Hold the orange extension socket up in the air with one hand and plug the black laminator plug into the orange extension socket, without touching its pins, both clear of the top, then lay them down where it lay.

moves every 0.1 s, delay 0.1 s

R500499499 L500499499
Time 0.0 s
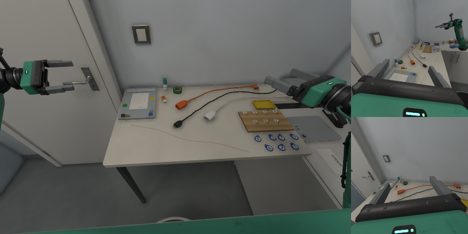C547 R582556353456511589590504544110e632627258 L409567369592513538533526409110e362609269

R500500499
R498502501500499499500
R495505505499497499500e497501507
R491508509498495498500e495501512
R487513514496494497500e494501516
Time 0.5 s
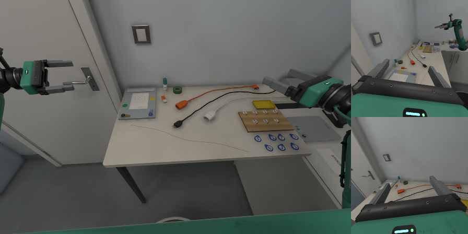C547 R581557354454512588589503546110e632627259 L409567369592513538533526409110e362609269

R482517517496492495500e493501519
R476520519496489494500e491501522
R470523520495487493500e489500526
R464526521495485492500e488499530
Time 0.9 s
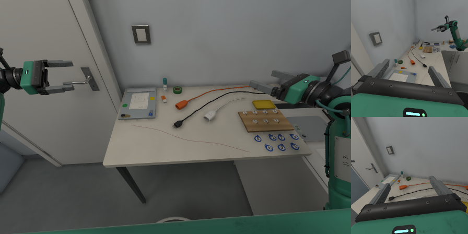C547 R572566362444521580582500558110e628628269 L409567369592513538533526409110e362609269

R458529521495483490500e486498533
R452531519496480488500e485495535
R447531516497478487500e484492537
R444533513497476486500
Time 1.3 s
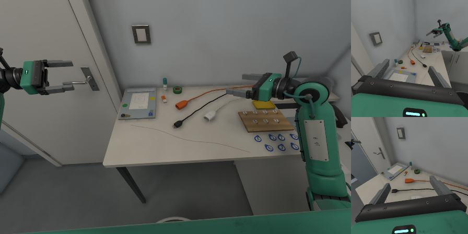C547 R553579371429536561563492577110e622626283 L409567369592513538533526409110e362609269

R442534509498475485500
R442536505499474484500e481485540
R444537501500473483500e481481540
R449536497500472483500e481478539
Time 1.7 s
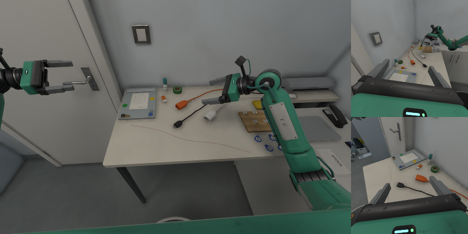C547 R528594375423555532528484595110e614619300 L409567368592513538533526409110e362609269

R455536495501472483500e481476537
R463536494501473483500e481474535
R471535493501475483500e482473532
R479532493501476483500e482472530
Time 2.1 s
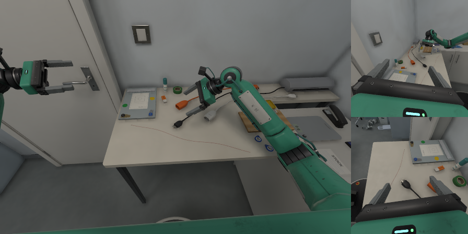C547 R510610373432573503484482597110e606609314 L409567368592513538533526409110e362609268

R486529495501478484500e483472527
R493526497501480485500e485472524
R499523499500482486500e486474520
R504519500500484488500e487476517
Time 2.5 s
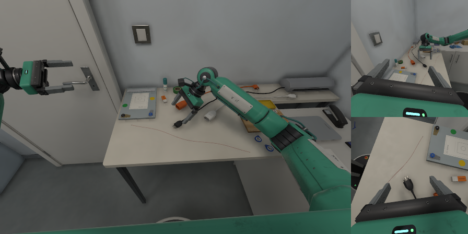C547 R504623372453587485451488586110e600597324 L409567368592513538533526409110e362609268

R506515501500487490500e489479514
R508512502500490491500e491481512
R508509502500492492500e492483510
R506505502500494494500e493488507
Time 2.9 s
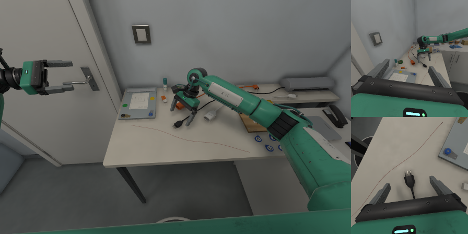C547 R506629373468592478436496577110e598591328 L409567368592513538533526409110e362609268

R504503501500496497500e495493504
R503501500500498499500
hold
hold
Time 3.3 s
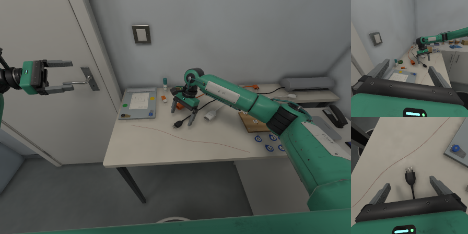C547 R508631374475594476431500573110e596587330 L409567368592513538533526409110e362609268

hold
hold
hold
R501498498
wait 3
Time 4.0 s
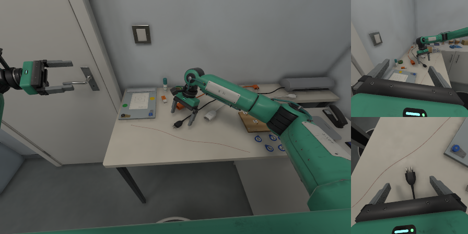C547 R508630373475594476431500573110e596587330 L409567368592513538533526409110e362609268

R500503499500500500460
R499508498500500500460
R497514497500500500462
R496517497
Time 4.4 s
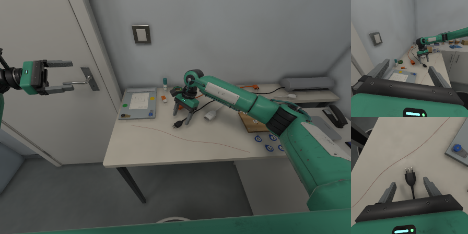C547 R507633373475594476431500573065e596588330 L409567368592513538533526409110e362609268

R496518497
R497514497
R499509497
R499505497
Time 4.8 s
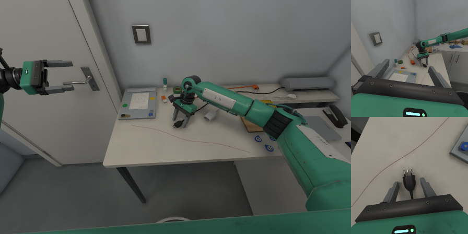C547 R506640372475594476431500573060e594592329 L409567368592513538533526409110e362609268

R500502498
hold
R501499499500500500460
R501499499500500500460
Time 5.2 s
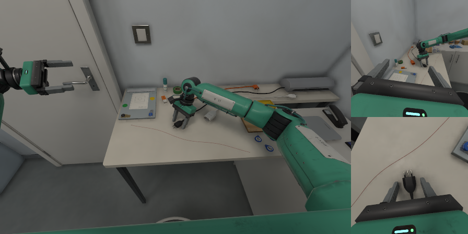C547 R505641372475594476431500573047e594592329 L409567368592513538533526409110e362609268

R501499499501500500460
R501499499501500500490
R501499499500500500490
R501499499500500500490
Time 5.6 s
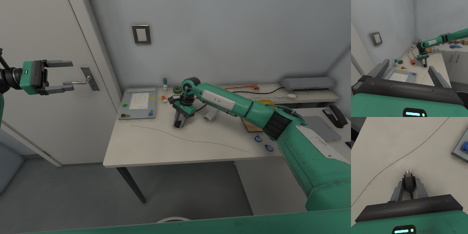C547 R505641372475594477431500573034e594592329 L409567368592513538533526409110e362609268

hold
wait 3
R501492499
R501484499499502501500
R502472499495505502500
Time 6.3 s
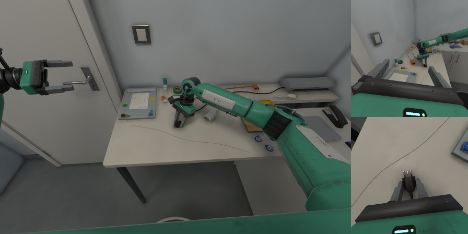C547 R505640372475594477431500573034e594592329 L409567368592513538533526409110e362609268

R504463498491509504500
R505458498486514506500
R506459497482517508500
R505462497480519509500
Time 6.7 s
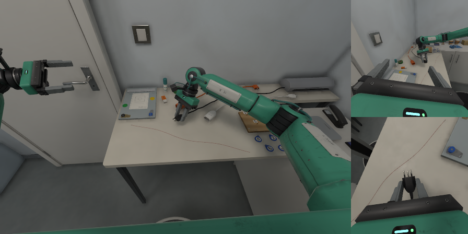C547 R506626372467589469442506581034e597588330 L409567368592513538533526409110e362609268

R505464497480520509500
R506467498480521509500
R506470498480521510500
R506474499480520510500
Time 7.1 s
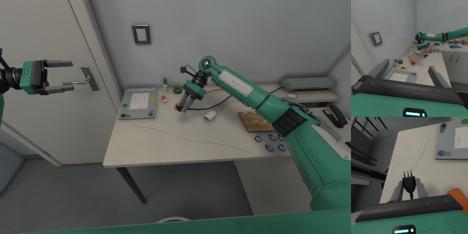C547 R508611371445572459465525590034e602589327 L409567368592513538533526409110e362609268

R506477499480520510500
R507480500480521509500
R509484501480520509500
R511488501480520510500
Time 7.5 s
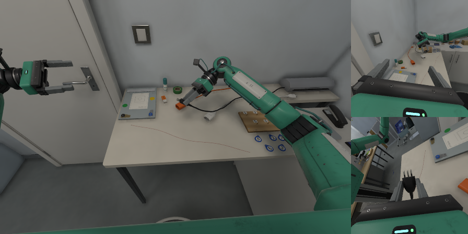C547 R510601371424551461487548587034e610593322 L409567368592513538533526409110e362609268

R513491502480521510500
R516493503480521510500
R519494503480520510500
R521496503480520509500
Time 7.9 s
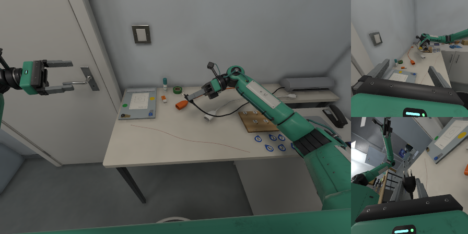C547 R515597373408529474503571570034e619600312 L409567368592513538533526409110e362609268

R523498504480520509500
R524499505480521510500
R525500505480521510500
R527501505480520509500
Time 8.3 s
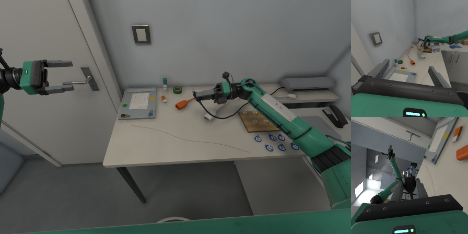C547 R525596375401512497509589544034e630604299 L409567368592513538533526409110e362609268

R528502505480520509500
R527501505481520509500
R525502504483518508500
R519501503487513506500
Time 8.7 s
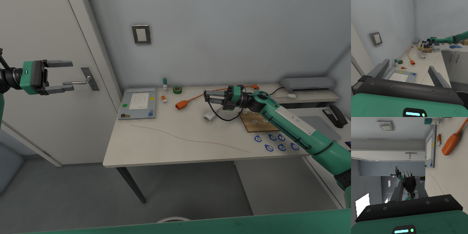C547 R538598378404501528504599511034e642603283 L409567368592513538533526409110e362609269

R512501502491508504500
R506500501496504502500
hold
hold
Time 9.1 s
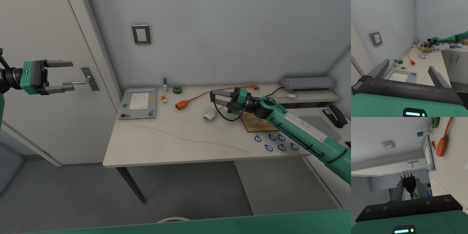C547 R543598379407500538500600500034e644602280 L409567368592513538533526409110e362609269

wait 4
R499498499
hold
hold
hold
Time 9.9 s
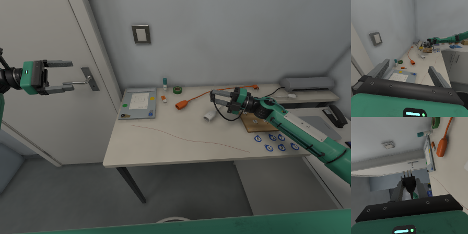C547 R542598379407500538500600500034e644602280 L409567368592513538533526409110e362609269

hold
L501499499
L503500500501500500500
L507504504502501501500
L513508509504502503500e505500511
L520512514506503505500e507500515
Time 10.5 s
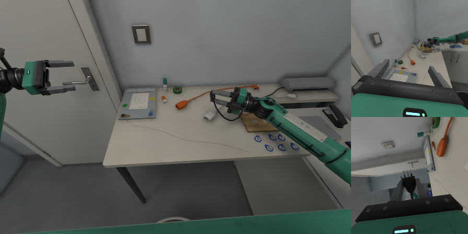C547 R542598379407500538500600500034e644602280 L410568369592513537533527410110e363610270

L528516518508505506500e511501520
L537520521510506507500e515501524
L545523524512507509500e517499527
L553526525515509511500e520497531
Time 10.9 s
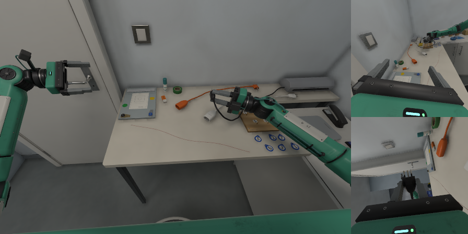C547 R542598379408500538500600500034e644602280 L421575377593517533524540411110e367610277

L559529525517511513500e522495534
L566530523519512515500e525493537
L571532520521514517500e527490538
L573533517523516519500e529485539
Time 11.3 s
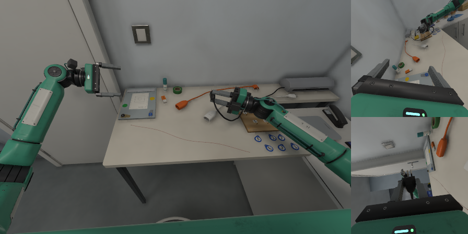C547 R542598379408500538500600500034e644602279 L450589389593529522497566425110e378607295

L573534514525518521500e531481540
L572535511527520522500e533478539
L568536507528522522500e534475538
L560535505529524523500e534472535
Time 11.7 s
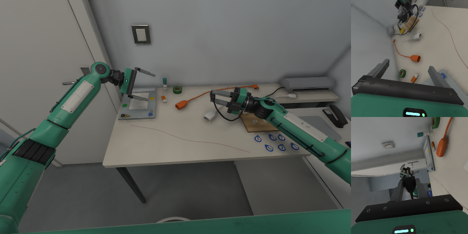C547 R542598379408500538500600500034e643602279 L481604394586550511458581459110e391598310

L551533504529525524500e534470532
L543531505529525524500e534469529
L533529506528525524500e533469525
L524525508526525524500e532468521
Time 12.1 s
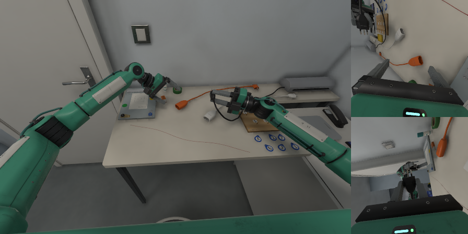C547 R542598379408500538500600500034e643602279 L500617397570571508429570507110e401588320

L516520509523524523500e531470518
L510516510521522521500e528472515
L504512511519520519500e523475511
L500507511516517517500e521478509
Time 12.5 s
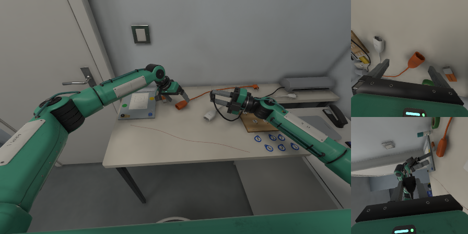C547 R542598379408500538500600500034e643602279 L507627401548587515423534554110e413576328

R499499498 L499504510513514514500e517482506
L498502508510511511500e516486506
L498501505507508508500
L498499502504504505500
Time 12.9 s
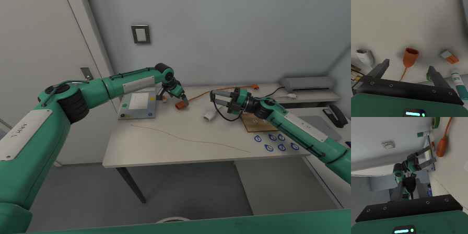C547 R542598379408500538500600500034e643602279 L507630406533591523433505574110e420567330

L498499500
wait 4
R499499499
L499498498
hold
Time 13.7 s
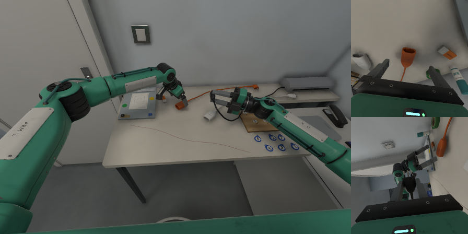C547 R542598379407500538500600500034e643602279 L507630407530592525435500576110e421566331

L499497498
L499498498
hold
hold
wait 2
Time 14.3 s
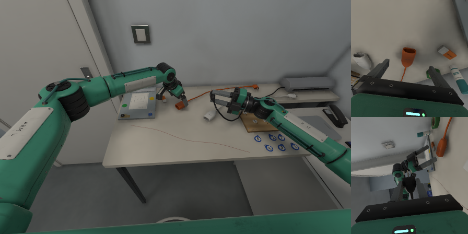C547 R542598379408500538500600500034e643602279 L507629406530592525435500576110e421566331

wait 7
L500503499500500500460
L502508499500501500460
L505516499500502500466
L507520499
L507521500500501500500
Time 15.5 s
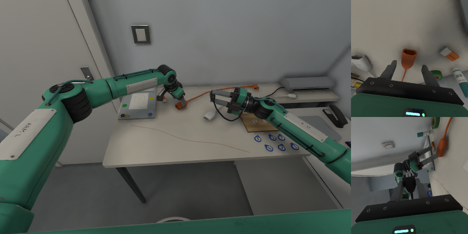C547 R542598379408500538500600500034e643602279 L509634406530592525437500577068e424570331

L505516501
L503511500
L501505500
L500502500
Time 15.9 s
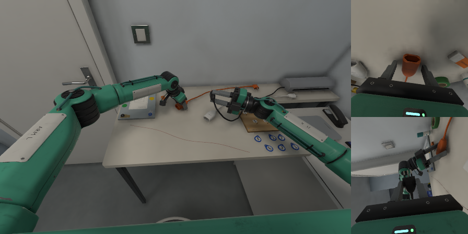C547 R542598379408500538500600500034e643602279 L511641407530592524437500578068e426573331

hold
L499499499
L499499499500500500460
L499498499500500500460
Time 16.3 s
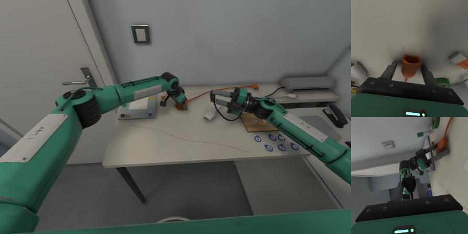C547 R542598379407500538500600500034e643602279 L511642407530592525437500578067e427574331

L499498498500500500460e503498501
L499499498500500500460e502498500
hold
hold
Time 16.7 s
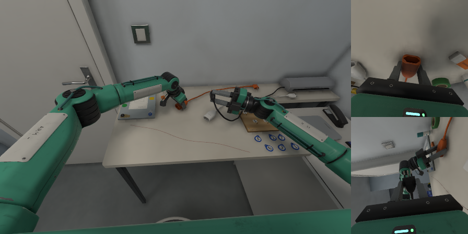C547 R542598379408500538500600500034e643602279 L511641407530592524437500578041e427573331

hold
L501493499
L503486499500500499500
L507478499499499496500
L510474499497497492500
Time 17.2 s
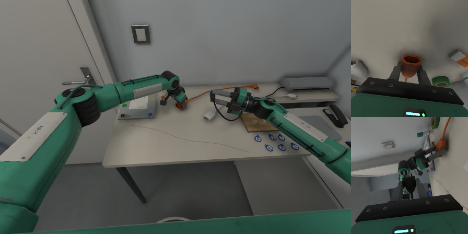C547 R542598379408500538500600500034e643602279 L512639407530592524437500578041e427572331

L513474498493494487500
L515476498491492482500
L516479498489490478500e498512498
L516480498489489477500
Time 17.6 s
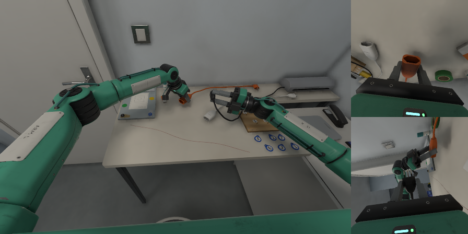C547 R542598379408500538500600500034e643602279 L517629407544588519433518572041e426572331

L515480498489489476500
L516480497489490476500
L516479498489490476500
L516479498489489476500
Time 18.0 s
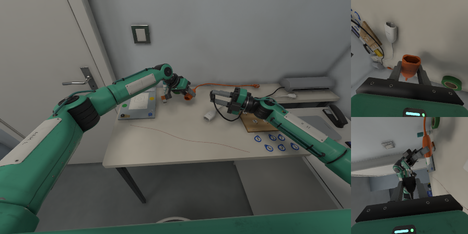C547 R542598379408500538500600500034e643602279 L525621407569571515435552555041e424579329

L515479499488489476500
L514478499489490476500e502523493
R498499500 L514478500489489476500e503523492
R496499503 L513479500489489476500e504525491
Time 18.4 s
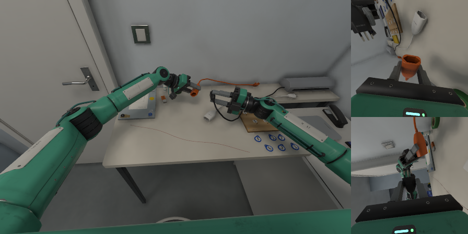C547 R542598379408500538500600500034e643602279 L533612407588543517453583531041e423591325

R494498506 L513479500489489476500
R492499509 L512479500489489477500
R491499510 L511479500489490478500
R491499509 L509481500491491480500
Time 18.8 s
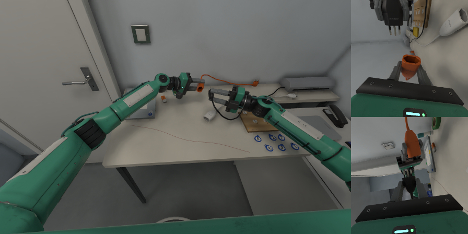C547 R540598382407500538500600500034e641603282 L538604407595519526477597512041e424599322

R493498507500501500500 L506486500494493485500
R495498504 L503490499496496490500
L501494499498498495500
R499499499
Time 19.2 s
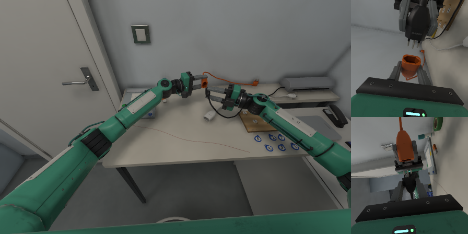C547 R537598385408500538500600500034e639604286 L541598408594501534500600500041e428607318

hold
hold
hold
hold
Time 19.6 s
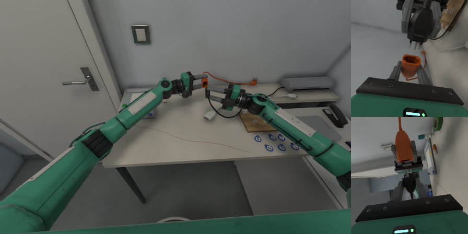C547 R537598385408500538500600500034e639604286 L541598408594500535500600500041e428607318

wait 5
R498499502
R498499505499501500500
R497499510
R497498514499501500500
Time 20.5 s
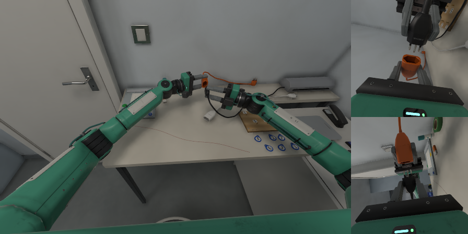C547 R537598387408500539500600499034e638604287 L541598408594500535500600500041e428607318

R497499516499501500500
R498499517
R500499515
R500498513
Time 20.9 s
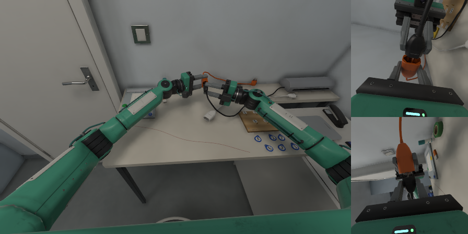C547 R536598394408500540499600498034e635604291 L541598408594500535500600500041e428607318

R500499510
R499499508
R499499505
R500499504
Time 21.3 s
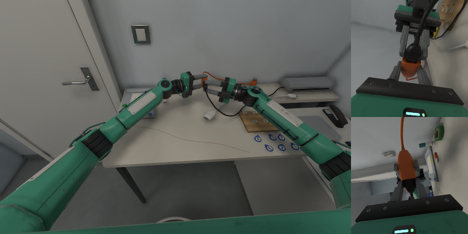C547 R537598399408500539499600498034e632604295 L541598408594500535500600500041e429607318

hold
R500498502
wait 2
R500499501500501499511
hold
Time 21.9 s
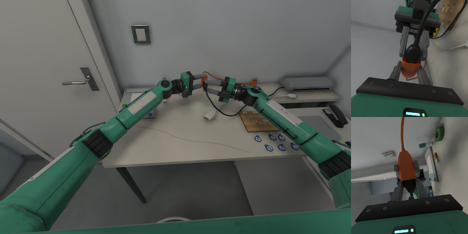C547 R537598399408500539499600499034e632604295 L541598408594500535500600500041e429607318

hold
hold
R499499498
R499499491
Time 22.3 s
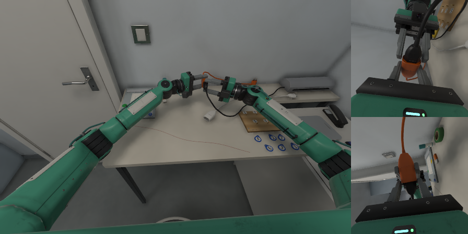C547 R537598400408501540500600499045e632604296 L541598408594500535500600500041e428607318

R498499483
R498498479
R498498481
R498499488
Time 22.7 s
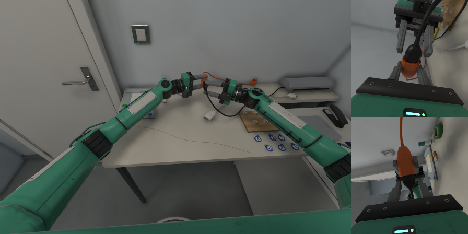C547 R537598394408501540500600498045e635604292 L541598408594500535500600500041e428607318

hold
hold
R500498499500500500473
hold
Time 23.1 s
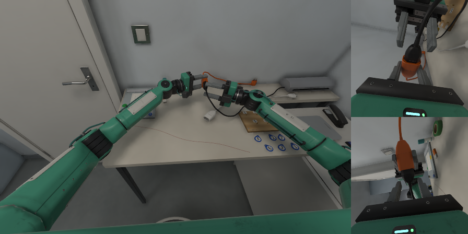C547 R536598392408501540500600498045e636603290 L541598408594500535500600500041e428607318

hold
R499499499
R499499501
R499499504
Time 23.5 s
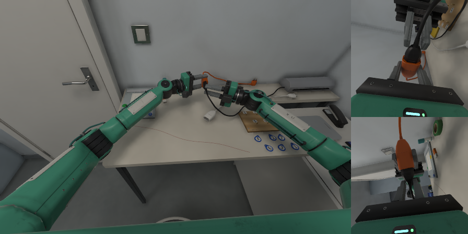C547 R536598391408501540500600498021e636603290 L541598408594500535500600500041e428607318

R500499508
R500499512
R500498515
R501498517
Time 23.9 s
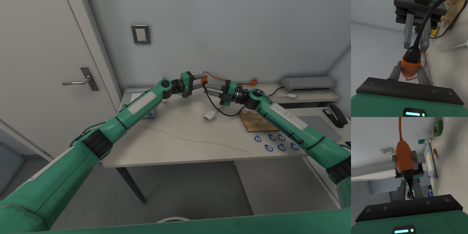C547 R536598394408501538500600498021e634604293 L541598409593500536500600500041e429607318

R502498517
R502499514
R502498513
R502498512
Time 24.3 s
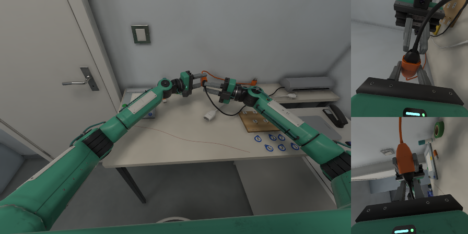C547 R536598397407500536500600498022e632604295 L541598411593500538500600500041e429607319

hold
hold
R502499506
R502499501500505500538
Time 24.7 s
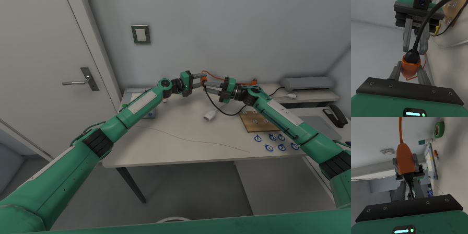C547 R536598397407501536500600498022e632604295 L541598411593500538500600500041e429607319

R501499497
R498498491
R498499492
R500499496
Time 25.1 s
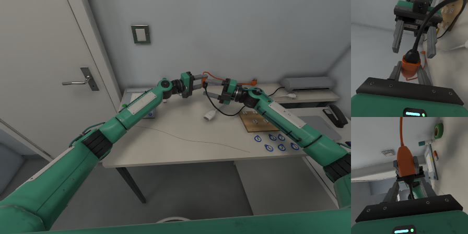C547 R537598395408500539500600498060e634604293 L541598408594500535500600500041e428607318

R505499495
R513499493
R523499489500500498500
R532498487499500496500
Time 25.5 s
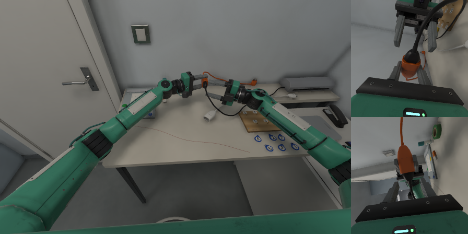C547 R542598393408501540501600498060e638602289 L541598408594500535500600500041e428607318

R534499489496500490500 L498500498501500503500
R532500493493499484500 L497504498501500508500
R529499499491499478500 L493508498501500515500
R527500503489500474500 L490512498501501522500e478452519
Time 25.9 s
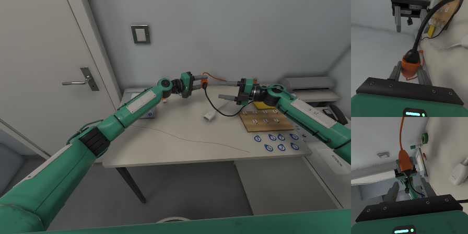C547 R556598390411524538521597489060e647587285 L540601408593511535488599501041e424601321

R527499504488500472500 L487515498501501527500e480440521
R528499503488500472500 L486517498501500529500e488437519
R530499503489501472500 L485518497502500530500e497440516
R530498503489501473500 L484517498502501530500e506446512
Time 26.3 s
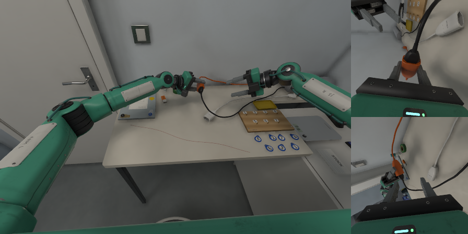C547 R569598392428562531557578474060e648572291 L535609407582546535450586503041e417576329

R528497503489500474500 L484517498501501530500e514453509
R525497502490500476500 L484518498501500530500e520460507
R517497501493500482500 L485521498501500530500e526467505
R511497500495500489500e494493509 L485521498501500530500e532474505
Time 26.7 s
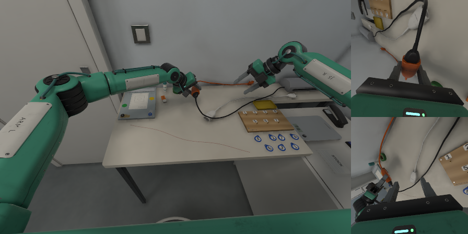C547 R579597393451584522577554464060e645566297 L529616407559573536421561505041e421561331

R504498498497499495500 L486521498502501530500e536481503
L485523497502501529500e540486503
L486522498501500527500
R498499499 L487523498501500524500
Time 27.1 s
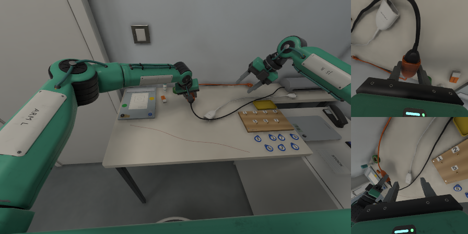C547 R581598393457588518580547463060e644564299 L522627407520591537402519507041e438551333

L491525498501500518500
L494526498501500511500
L497524498
L498519498
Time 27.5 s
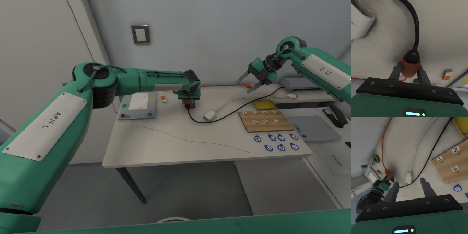C547 R581598393457588518580547463060e643564299 L519638407503592538400500507041e447555332

L498511499
L499505498
hold
hold
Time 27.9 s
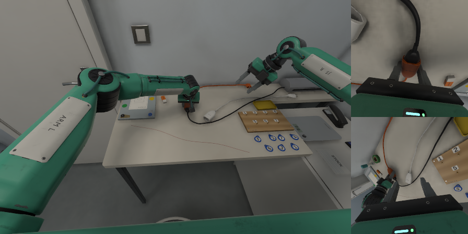C547 R581598393457588518580547463060e643564299 L519642407503592539400500507041e447558332

L499500499500500501500
hold
hold
hold
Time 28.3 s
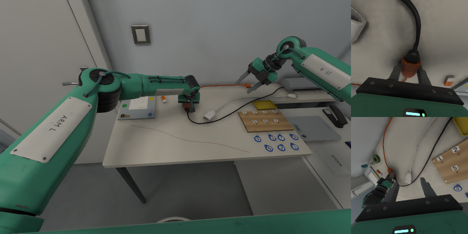C547 R581598393457588518580547463060e643564300 L519642407502592538400500507041e448558332

hold
R498499499
hold
R498499499
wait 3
L499500499500500499511
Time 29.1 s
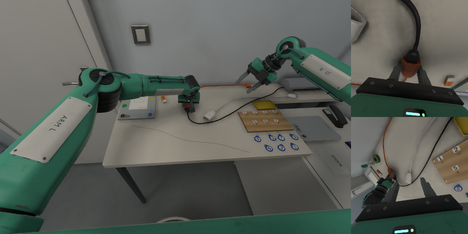C547 R580598393457588518580547463060e643564300 L519642407502592538400500507041e448558332

hold
hold
L499500499
L499500499500500500528
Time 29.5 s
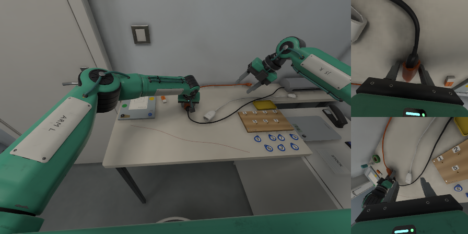C547 R580598393457588518580547463060e643564300 L519642407503592538400500507052e448558332

hold
hold
hold
L498496498
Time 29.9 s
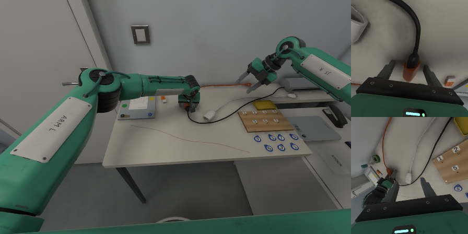C547 R580598393457588518580547463060e643564300 L520642407503592538400500507079e448558332

L498491496e500493501
L498480492e496484500
L497468488
L491461485
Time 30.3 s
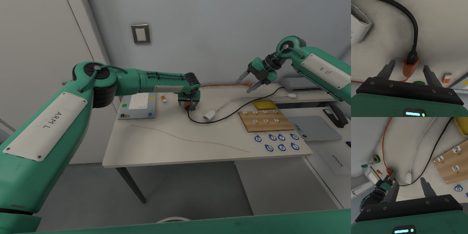C547 R580597393457588518580547463060e643564300 L519636405503592538400500507080e447553332

L483460484
L473464484500501500500e468472497
L463469485e463473495
L459474487e461477493
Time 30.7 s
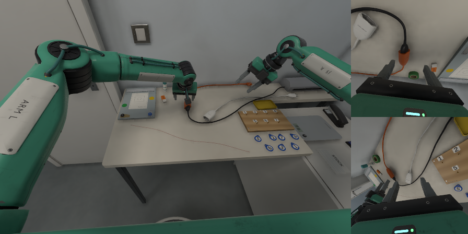C547 R580597393457588518580547463060e643564300 L511621399503592539400500508080e435541331

L460478487
L467482489
L477487493
L486492496
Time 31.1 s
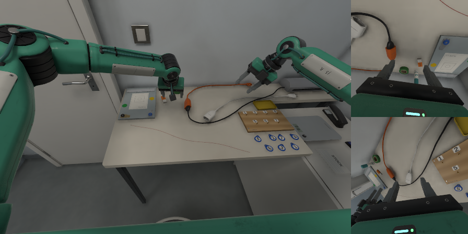C547 R581597393457588518580547463060e644564300 L495612394503592539400500508080e417531327

hold
hold
hold
hold
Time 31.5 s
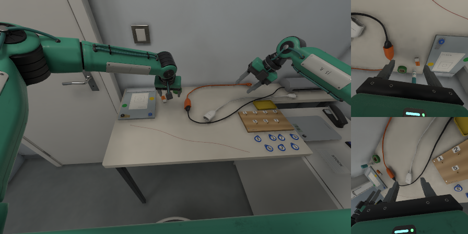C547 R581597393457588518580547463060e643564300 L494611394503592538400500508080e416531327

hold
hold
hold
hold
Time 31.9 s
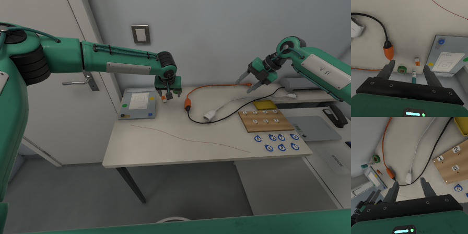C547 R581597393457588518580547463060e644564300 L494611394503592538400500507080e416531327

hold
hold
hold
hold
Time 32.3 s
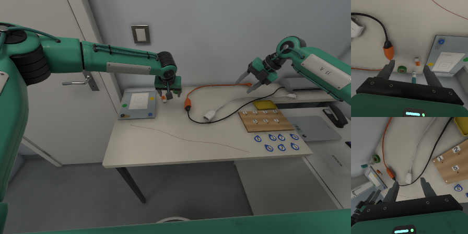C547 R581597393457588518580547463060e644564300 L494611394503592538400500507080e416531327

done
